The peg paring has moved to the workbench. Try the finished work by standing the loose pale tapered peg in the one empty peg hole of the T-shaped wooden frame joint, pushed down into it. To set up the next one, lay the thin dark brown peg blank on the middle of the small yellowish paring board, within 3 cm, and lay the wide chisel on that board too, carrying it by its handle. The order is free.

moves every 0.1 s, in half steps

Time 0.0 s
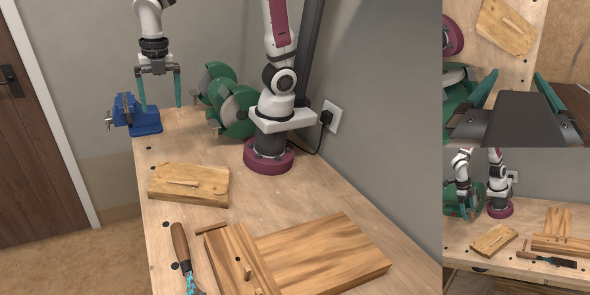C535 R459582414500600500405500468080

R500500500500500500460
R501502497500504500460
R504506495498512501460
R508510490498522501462
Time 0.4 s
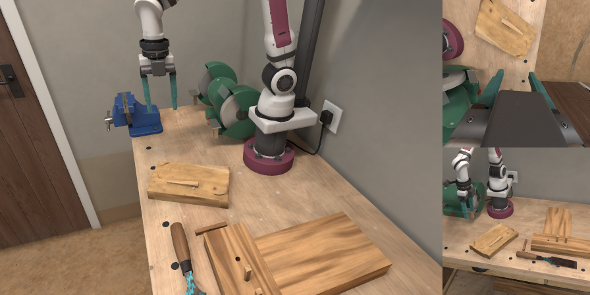C535 R460583413499600499404499473049

R510514486497530502500
R511518485497536502500
R512518482497538502500
R512518482497538502500
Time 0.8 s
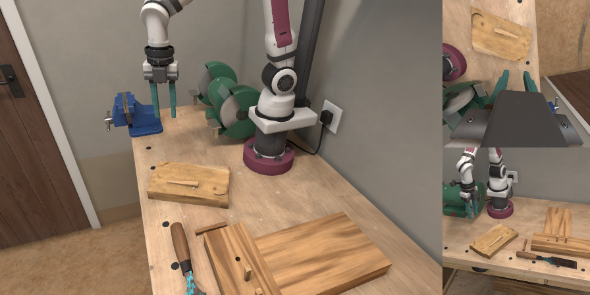C535 R462587410498600498400497498032

R512518482497538502500
R512518482495540503500
R512518482495540503500
R513518484497538502500
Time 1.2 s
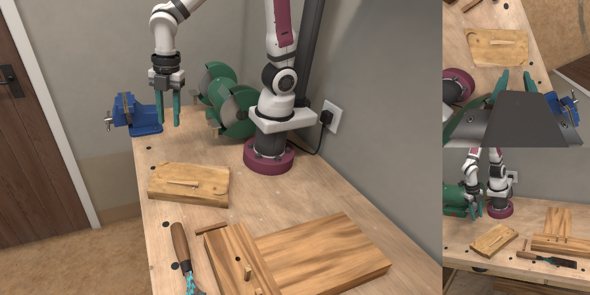C535 R464591406494600496404496527032

R512518482497538502500
R510518483497538502500
R510518483497538502500
R512518482497538502500
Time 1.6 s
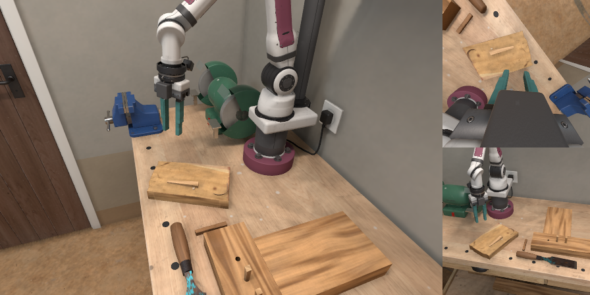C535 R467594403492600497415495552032

R513518484495540503500
R513518484495540503500
R512518482495538503500
R512518482497538502500
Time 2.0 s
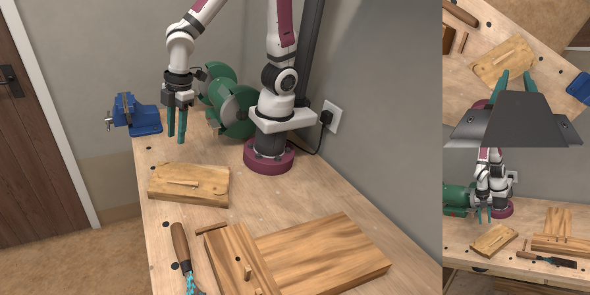C535 R469598399488599497432494573032

R513518484497538502500
R511520485497540502500
R511518485495540503500
R513518484495540503500
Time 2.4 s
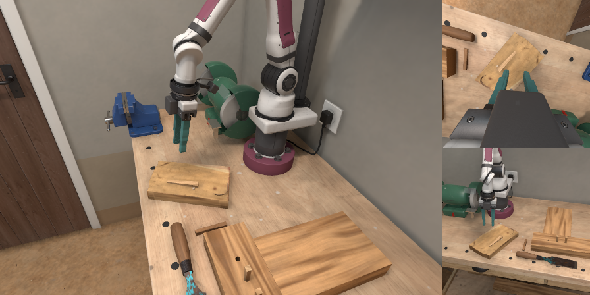C535 R472602396485599498456495590032

R512518482497538502500
R512520482497538502500
R511518485495538503500
R511518485495540503500
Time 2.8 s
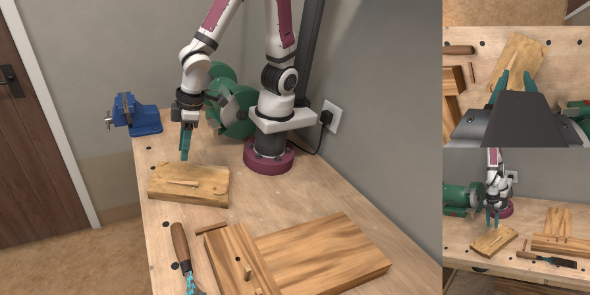C535 R474606393482598500482497598032

R513518484496540501500
R513518484496538501500
R511516485497536502500
R511514488497530502500
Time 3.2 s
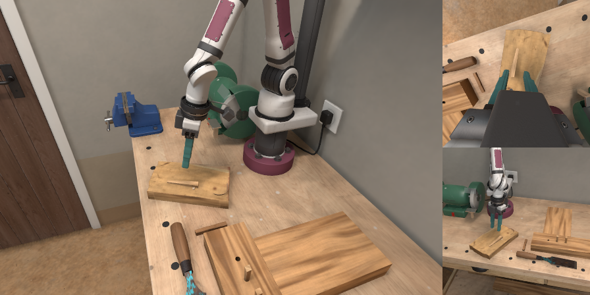C535 R477610389481598503508498600032

R508510490497522502500
R504506495498514501500
hold
hold
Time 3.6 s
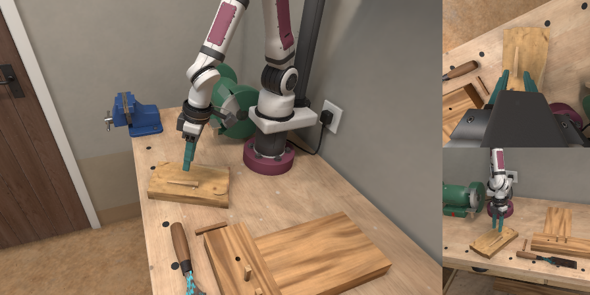C535 R477611388481598504517500599032

R500504500
R502520499
R501540497500502500500
R501560497
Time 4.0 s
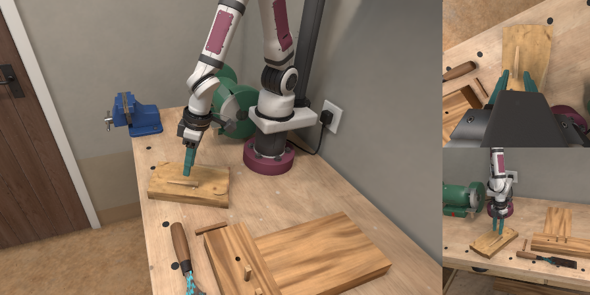C535 R477616388481598504518499598032

R502570499
R502562499
R502546499
R502524499
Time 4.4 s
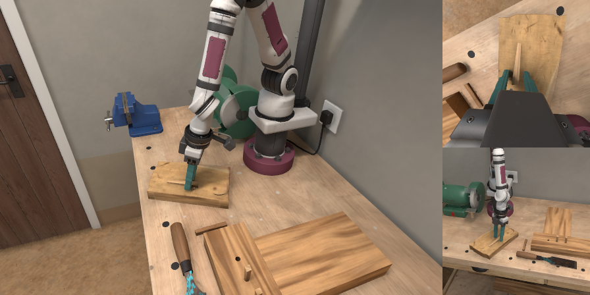C535 R478628388481598504518499598032

hold
hold
R498498501498500501468
hold
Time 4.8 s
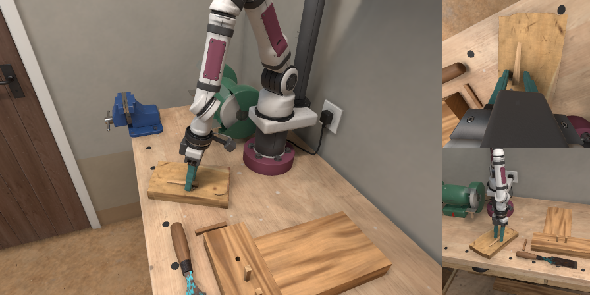C535 R478628388481598503518500598032

R500500500
hold
hold
hold
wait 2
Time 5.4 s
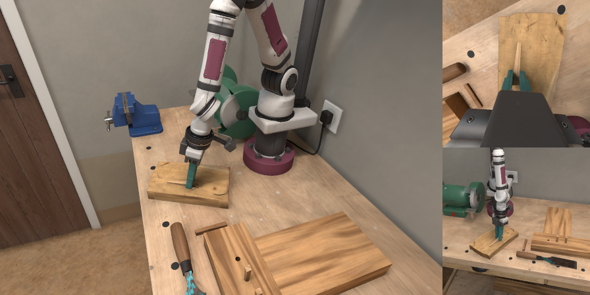C535 R478628388481598503518500598014

R500478500
R501454497499502498500
R508436487495506489500
R516432474489510481500
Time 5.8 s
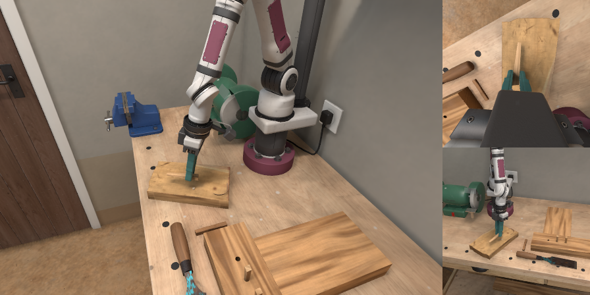C535 R479619386485599501521502598014

R526450460482514474500
R529470453478516472500
R528482449477516470500
R528482449477516470500
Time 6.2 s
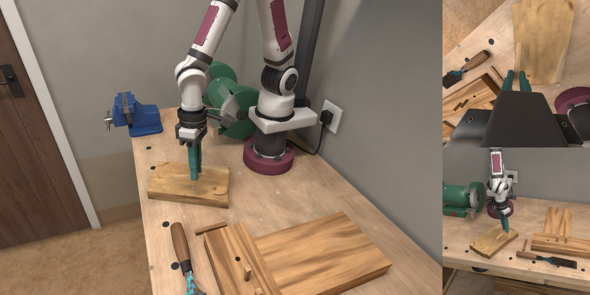C535 R484612377504599488532510594014

R528482449477516470500
R526482450477516470500
R526482450476516468500
R527480452476516468500
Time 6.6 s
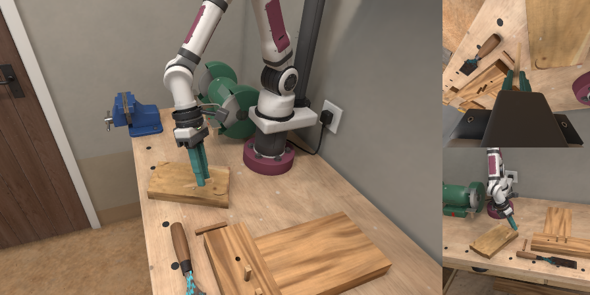C535 R490608367522593471545516588014

R527480452477518470500
R525484451477518470500
R525484451477516470500
R525486451478516469500
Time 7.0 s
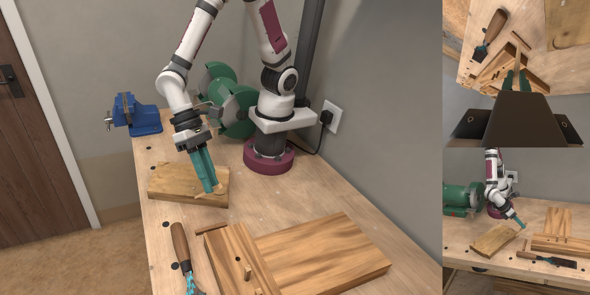C535 R495605357536581454559518579014

R525488451478516469500
R525490451477516470500
R523490452477518470500
R524492454477518470500
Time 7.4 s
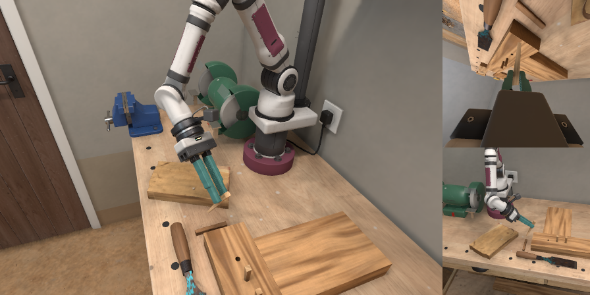C535 R500603347546564438571515569014

R524496454477516470500
R521498454479516470500
R521502454479516470500
R522504455477518470500
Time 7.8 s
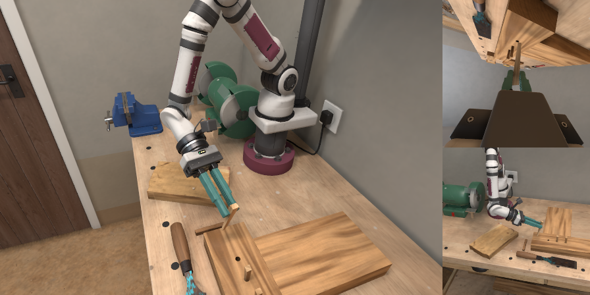C535 R505602337549544425581509558014

R521506456477516470500
R519508460481514472500
R514508468485512479500
R510508479490510485500
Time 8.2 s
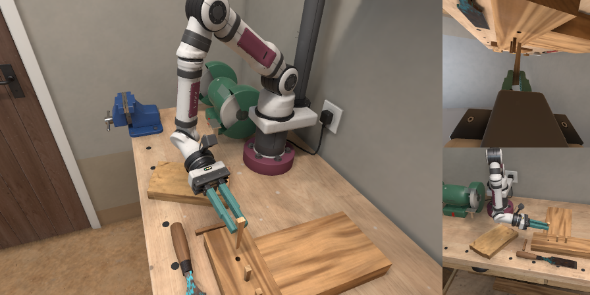C535 R508604330548525416587501549014

R505504489
hold
hold
hold
R500514500
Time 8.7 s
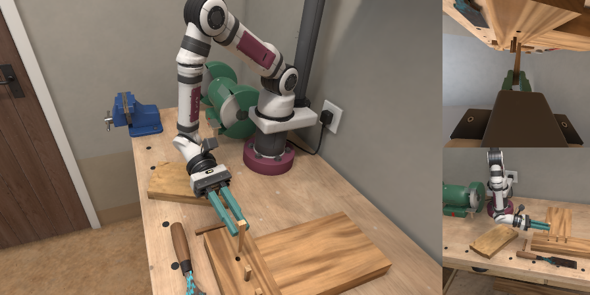C535 R509604329547523415588500548014

R496528498
R498528497
R499518496500500500500
R502514496
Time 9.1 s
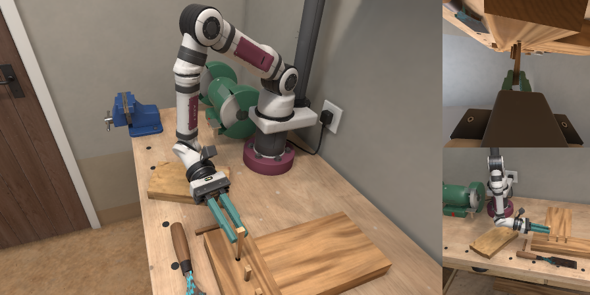C535 R508609328547523415587500548014

R501514497
R500514500
R500516500
hold
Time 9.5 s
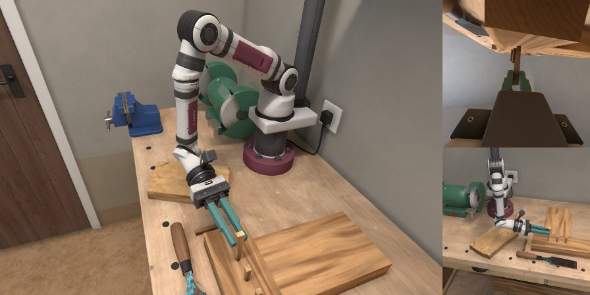C535 R508611328547523415587500548014

hold
hold
R502504499500500500511
hold
hold
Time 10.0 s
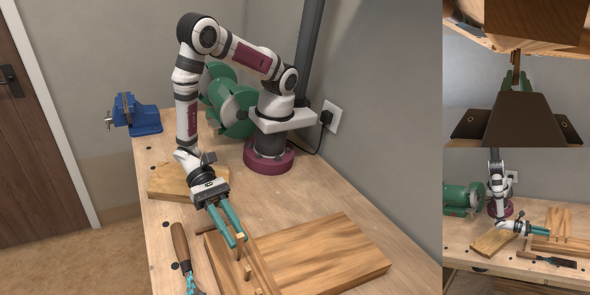C535 R508612328547523415587500548024

R500500500
R500496500
R500478500
R502458496
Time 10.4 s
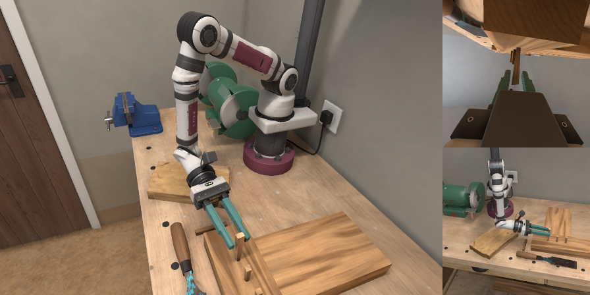C535 R508611328547523415588500548025

R506452491
R510458486
R506476488
hold
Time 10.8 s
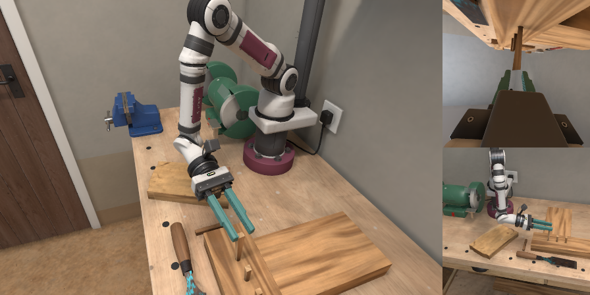C535 R510603326547523415588500548025

R502498499
R500500500500500500475
R500500500
hold
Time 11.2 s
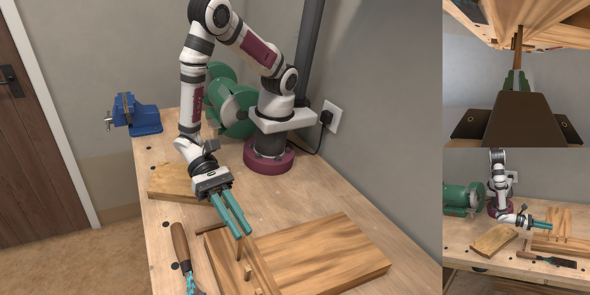C535 R510602326547523415588500548003

hold
R500502500
R500510500
R500518500
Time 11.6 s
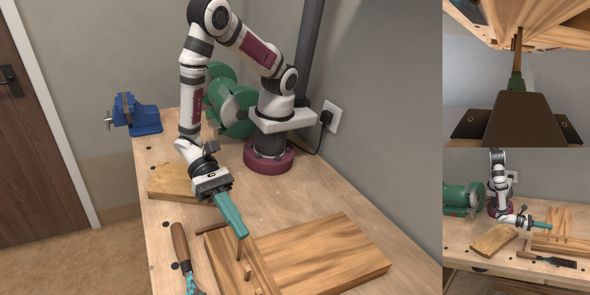C535 R510604326547523415588500548000

R500522500
R501524502
R501518502
hold
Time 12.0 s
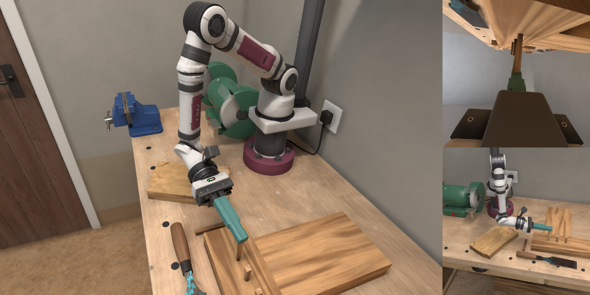C535 R510606326547522414588501548000

hold
R496492508506500501540
R486476515509500503540
R465482520520502508540
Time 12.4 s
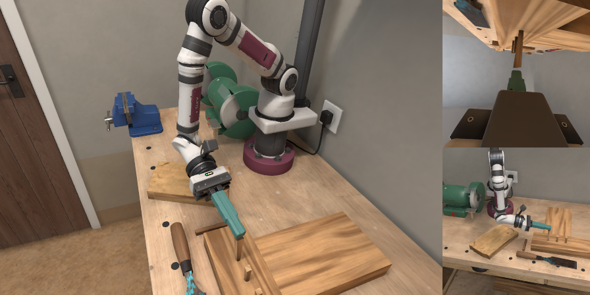C535 R508603328546526415588500548000

R450504523530502511540
R447520522535504515540
R450522520536504517540
R457522518539504517539
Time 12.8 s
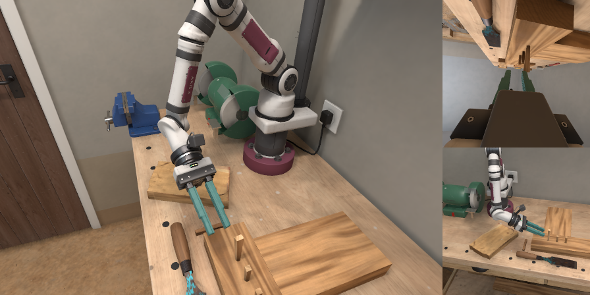C535 R497607332541550423589498546031

R460520516539506517500
R466518514537506515500
R469516514536504517500
R470516516536504517500
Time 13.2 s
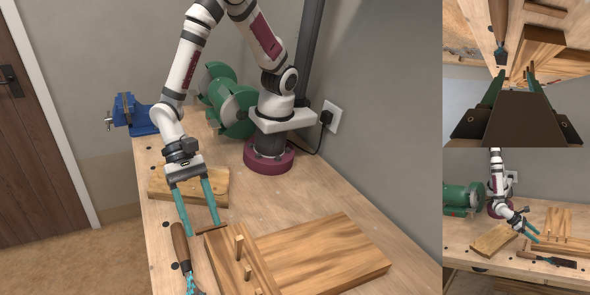C535 R490611335531572439591497542048

R473514517539504517500
R471512515539506517500
R471512515536506517500
R474512515536506517500
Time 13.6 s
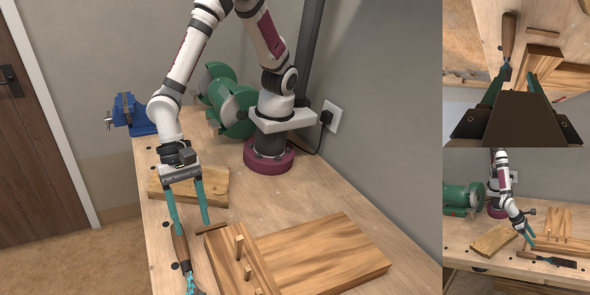C535 R484613338520589459592497538048

R475512517537504515500
R474510515537504515500
R473510517536504517500
R475510517536506517500
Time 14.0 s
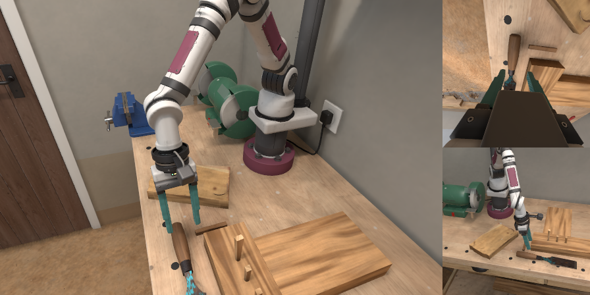C535 R479615341508598483593498535048

R478508518533506516500
R482506513526504513500
R487504509518502509500
R493502505
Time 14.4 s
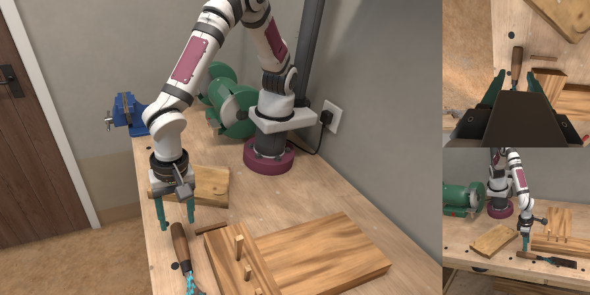C535 R476616344500600499594500533048

R497500502504500502500
R500500500
hold
R500504500
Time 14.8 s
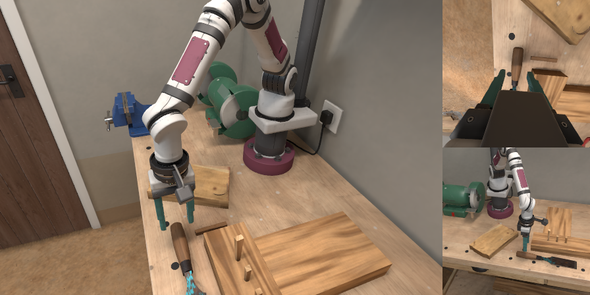C535 R475616344499600500594501533048

R502522499
R502546496
R504568495500502500500
R502580496
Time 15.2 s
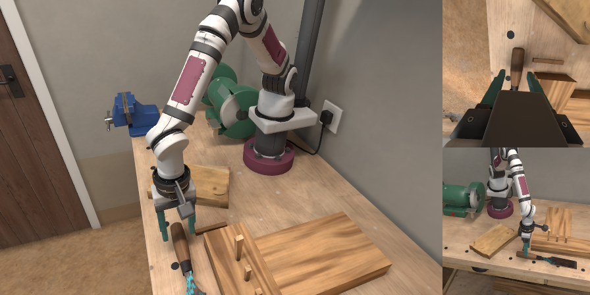C535 R476627343500600501595500532048

R501572497
R499552498
R500526500
R500508500
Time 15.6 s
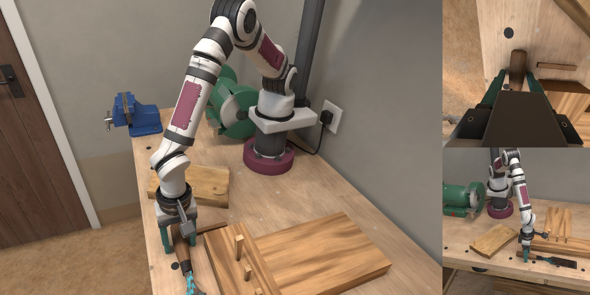C535 R476636343500600500595500532048

hold
R500500500500500500460
R500500500500500500460
R500500500500500500460
R500500500500500500460
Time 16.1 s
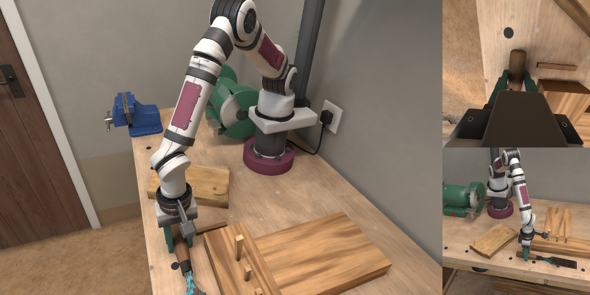C535 R476636343499600500595500532033

R500500500500500500467
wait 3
R502478496499500498500
R503454493496500498500
R504426485
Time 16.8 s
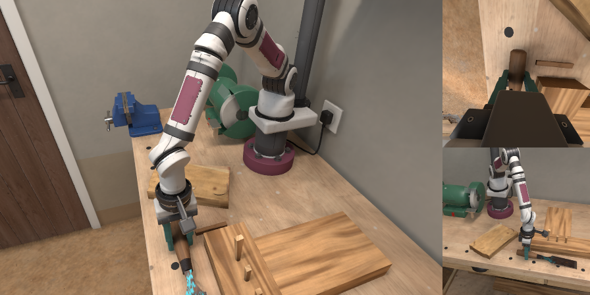C535 R476632342500600500595500532033

R505404479494500499500
R508394470493500497500
R513394462493502497500
R517398451493502497500
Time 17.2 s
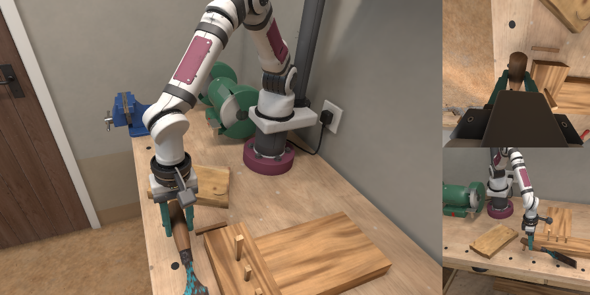C535 R478612337501600496595500532033

R519402443
R519410433493500497500
R524416425493500497500
R526424418493500497500
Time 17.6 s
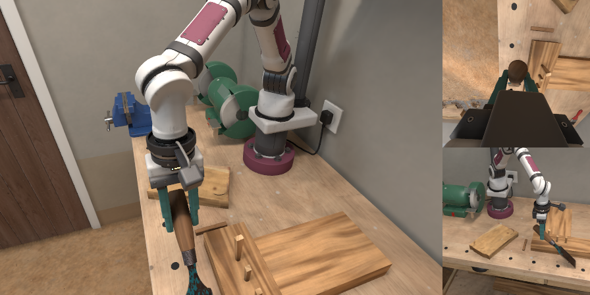C535 R483593324503600493595500532033

R527430413492500498500
R528436410
R525434417492500498500
R516422453494496499500
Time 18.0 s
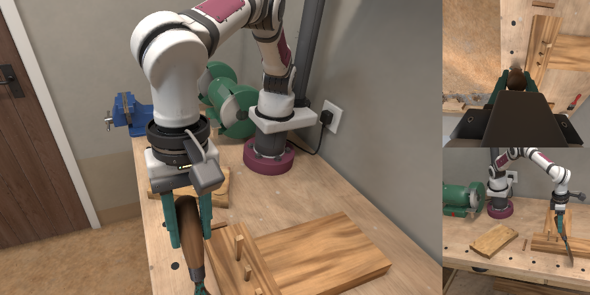C535 R489579306504599491595499533033

R502408496496490498500
R490412541499482498500
R481424574502474499500
R478432591503470498500
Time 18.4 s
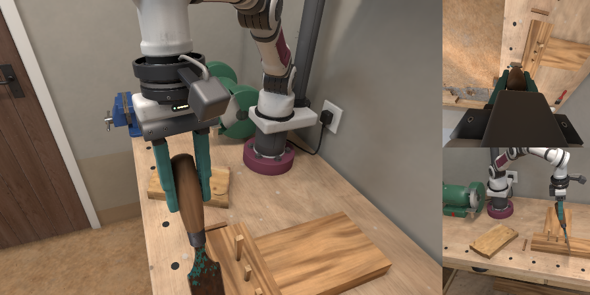C535 R488562312507599491590498544033

R476436595505468497500
R477438596506468498500
R478442598504468499500
R486452602506466498500
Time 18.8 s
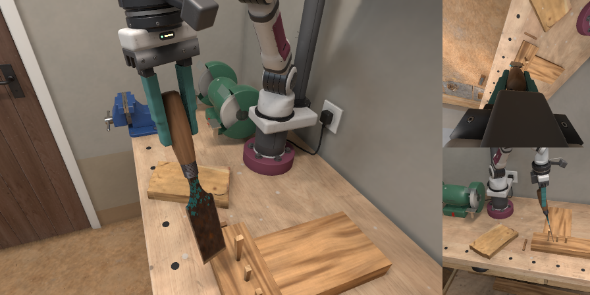C535 R483550332511599496577494563033

R494466607505464497500
R506488610505462497500
R518508610506462498500
R529528604508464497500
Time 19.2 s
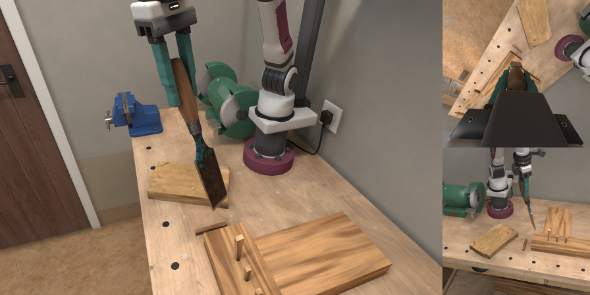C535 R484547354513599503558490581032

R535544600507464495500
R540552596505466494500
R542554595505466494500
R541552591507468495500
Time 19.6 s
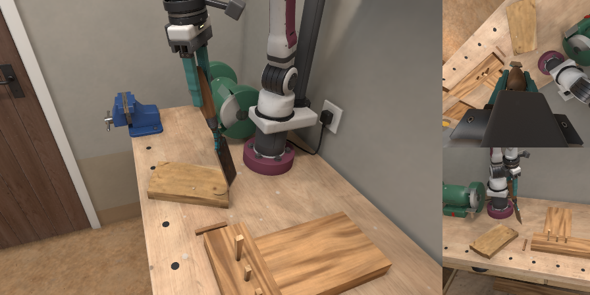C535 R491557373513599510537486592032

R538548583507470495500
R530538567505476497500
R520526547502484496500
R513514525502492496500
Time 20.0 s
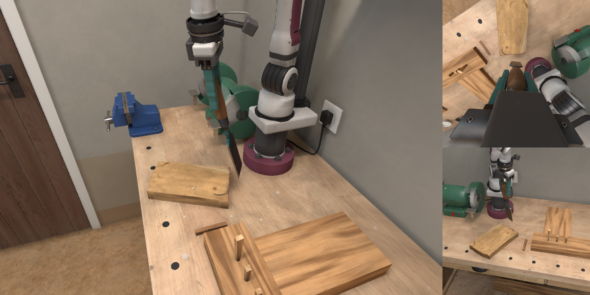C535 R497565387512598515520483596032

hold
hold
hold
R498516504
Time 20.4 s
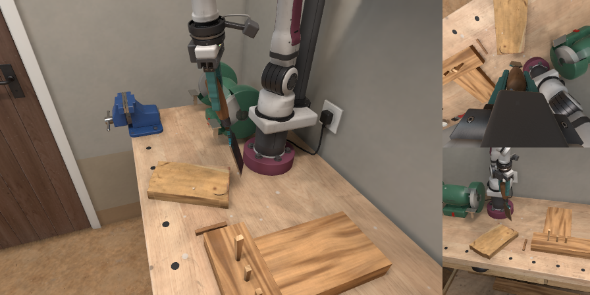C535 R498566388513598515519482597032

R494536509
R481548515
R465548520500500500500
R438546526499500503500
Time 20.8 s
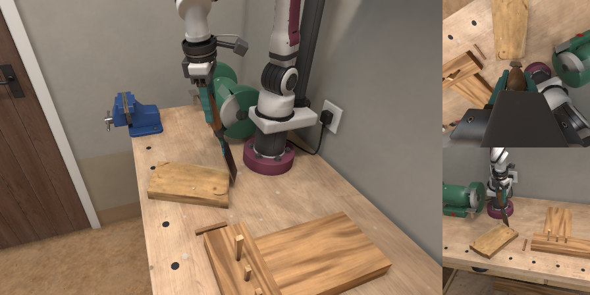C535 R492576391512598514519484597033

R417544531499498503500
R407546535499498506500
R409552537498498508500
R416560537497500509500
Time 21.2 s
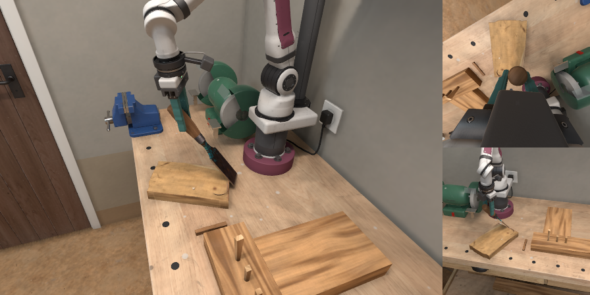C535 R474587398511599512519486597033

R425572535497500509500
R432580532497498509500
R440586529494498509500
R449592528494498509500
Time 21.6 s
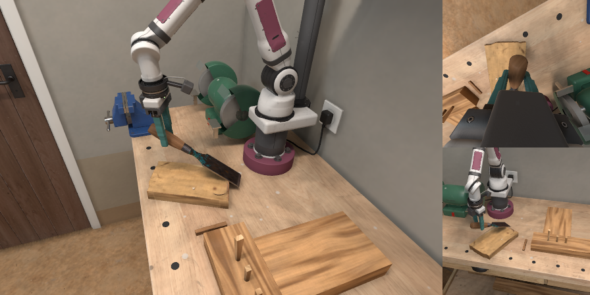C535 R461604404507599507520491598033

R455596526494498509500
R463594521494498509500
R471590515493500507500
R482572510493500507500
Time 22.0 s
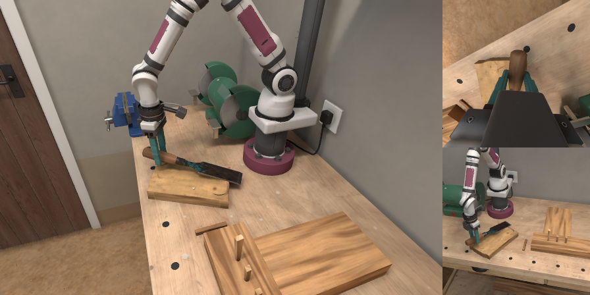C535 R454623408503600502520497598033

R489550505495498506500
R496524501
R498508501499498503500
hold
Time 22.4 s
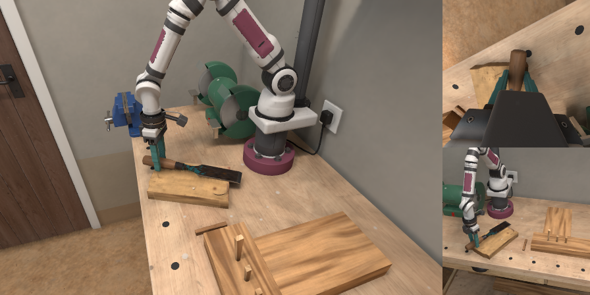C535 R454628409500600500520500598033

hold
R500500500501500502513
hold
hold
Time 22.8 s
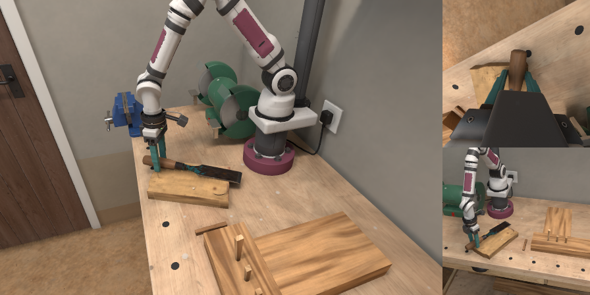C535 R454628409500600500520500598045

hold
hold
hold
R500478500
R502452499500500500477
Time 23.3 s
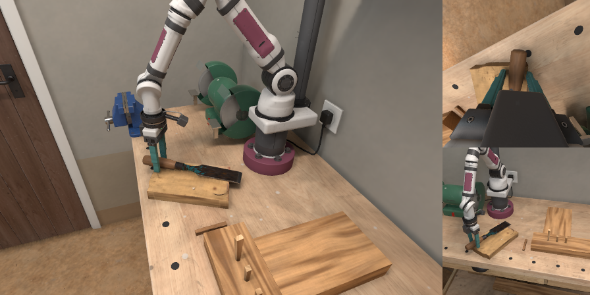C535 R454627409499600500519500598046

R506424491500498500500
R517414479499494498500
R536434450501486497500
R557468424502478499500
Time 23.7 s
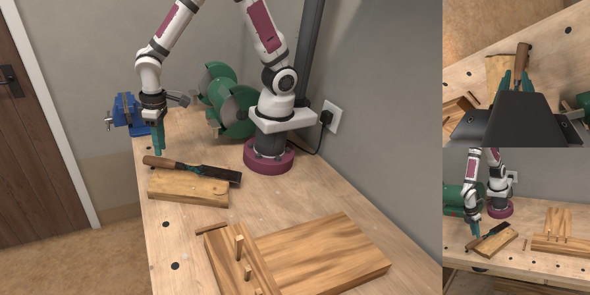C535 R457611404499600500515500599023

R568490409500474500500
R570500405499472498500
R572508404498472497500
R572514404498472497500
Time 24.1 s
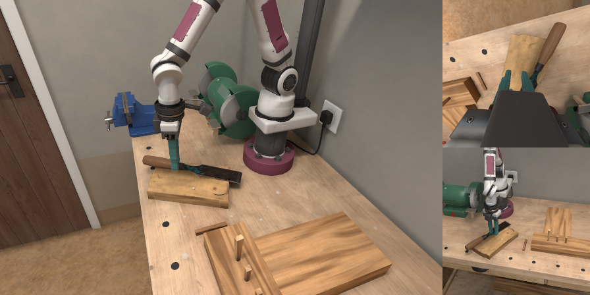C535 R471611385499600501496499600023

R570518405498474497500
R571522407499474498500
R568524409497474499500
R563524415496476498500
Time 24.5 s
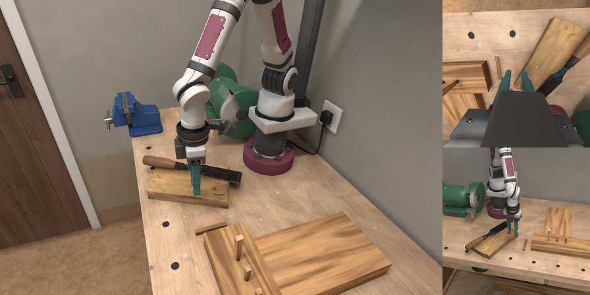C535 R486615366499600501478498597023

R551522433498482497500
R536516453498488497500
R519508475
R508504490497496499500
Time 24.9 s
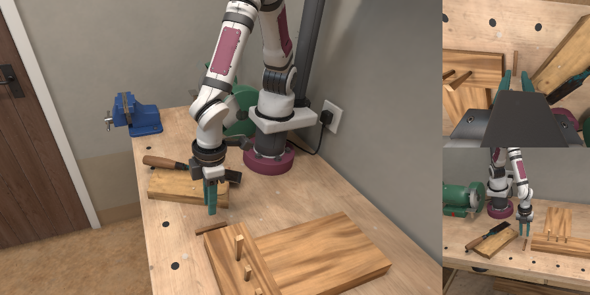C535 R493618356500600501469499595023

hold
hold
R500522500
R500546500
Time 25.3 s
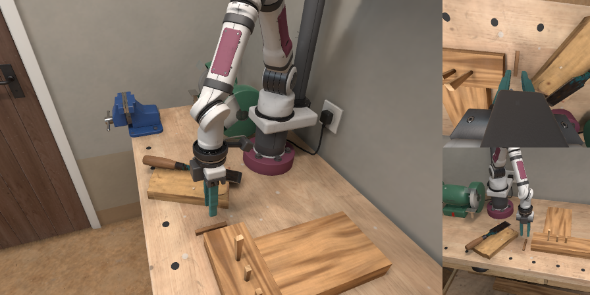C535 R493619356499600500468500595023

R500566500
R500572500
R500566500
R500548500
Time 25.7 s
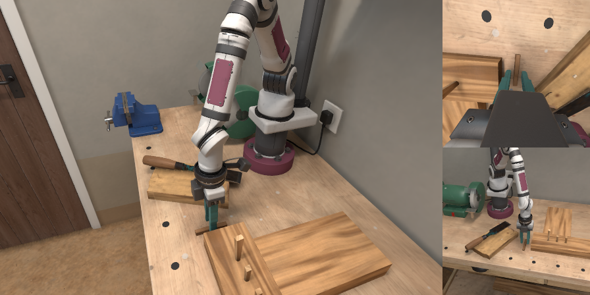C535 R493633356500600500468500595023

R500526500
hold
hold
R500500500500500500484
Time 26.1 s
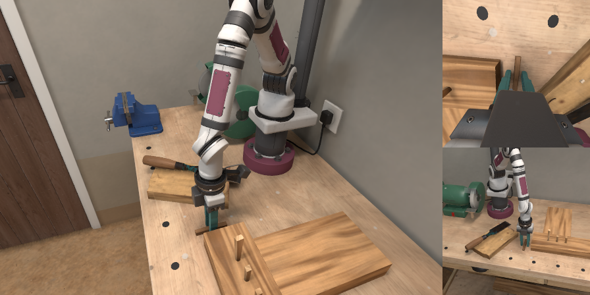C535 R493637356500600500468500595023

hold
hold
hold
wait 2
R500478500
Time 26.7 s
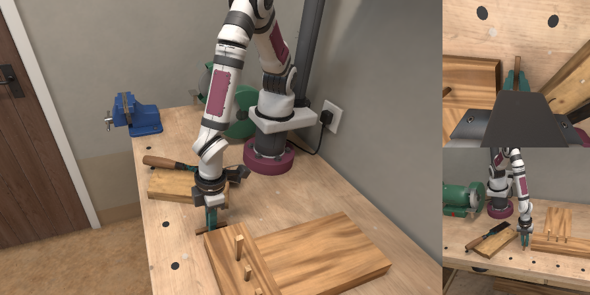C535 R493637356500600500468500595010

R500456500
R496432508500504500500
R490422521502508499500
R478442549502520499500
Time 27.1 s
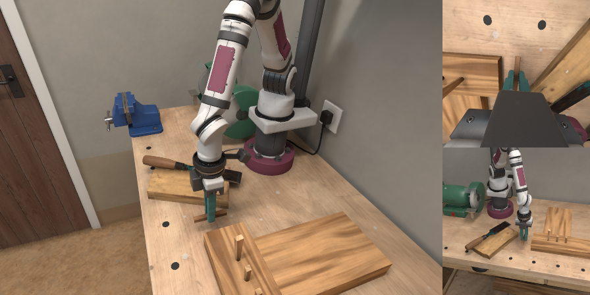C535 R493624358500600499470500595010

R465474576502530499500
R456494591502536499500
R453500594503538501500
R454500595503540501500
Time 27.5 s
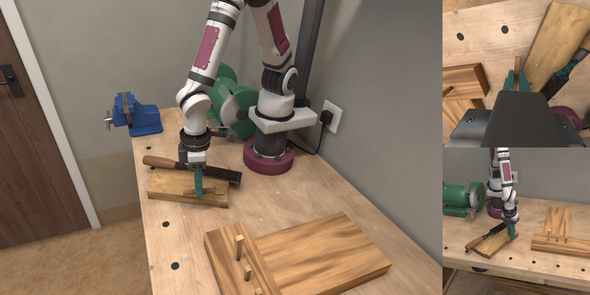C535 R484621374501600499493501600010

R457504593503538501500
R461516583504534502500
R467528569504528502500
R479538544501516502500
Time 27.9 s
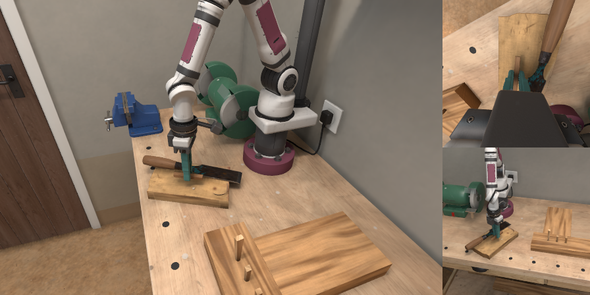C535 R476624391501600499517501599010

R491538518501506502500
R498526504
hold
hold
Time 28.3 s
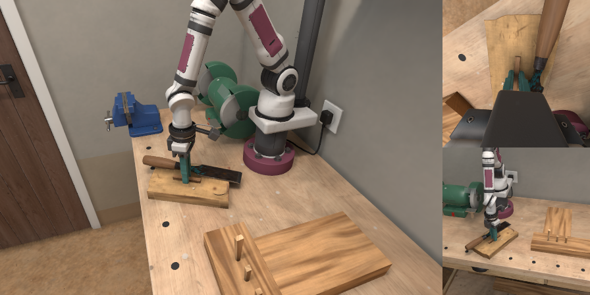C535 R475629393500600500520500598010

hold
R500500500500500500512
hold
hold
hold
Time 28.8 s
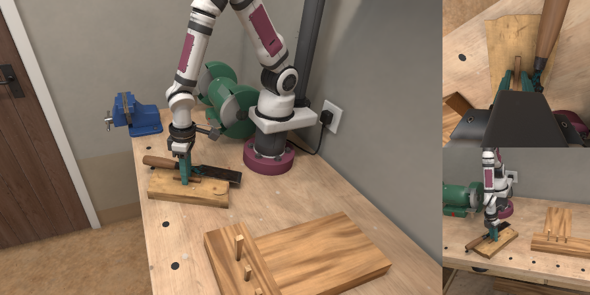C535 R475629393500600500520500598022

R498496501
R498478501
R500454500500500500540
R502426499500500500540
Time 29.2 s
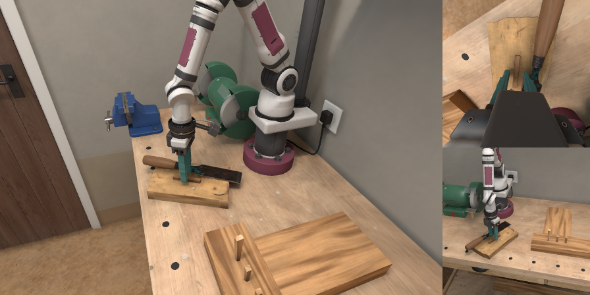C535 R475624393500600500520500598037

R500406500500500500540
R500396500502500499529
R500398500
R500420500
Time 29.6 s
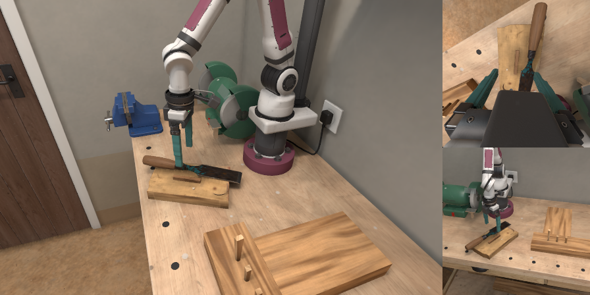C535 R475604393499600500520500598080

R500444500
R500472500
R500490500
hold
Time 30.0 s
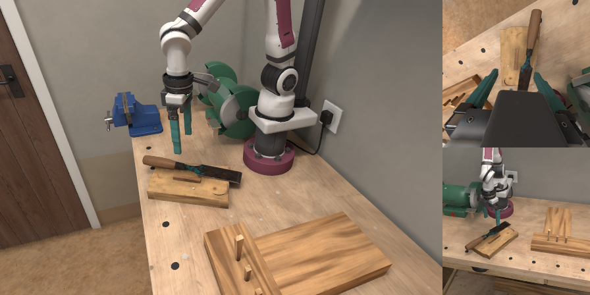C535 R475596393500600500520500598080

hold
hold
hold
hold
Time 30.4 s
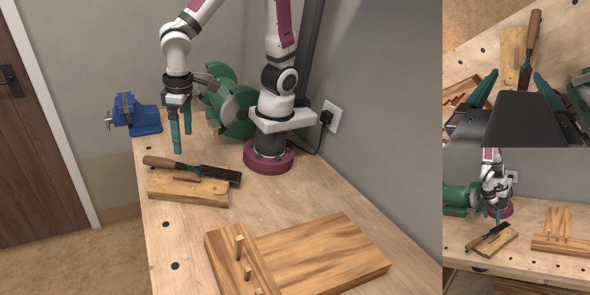C535 R475596393500600500520500598080

hold
hold
hold
hold
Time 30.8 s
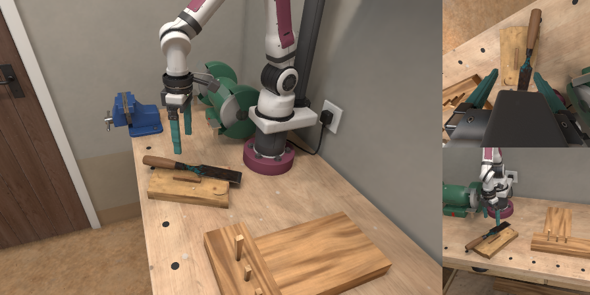C535 R475596393500600500520500598080

done
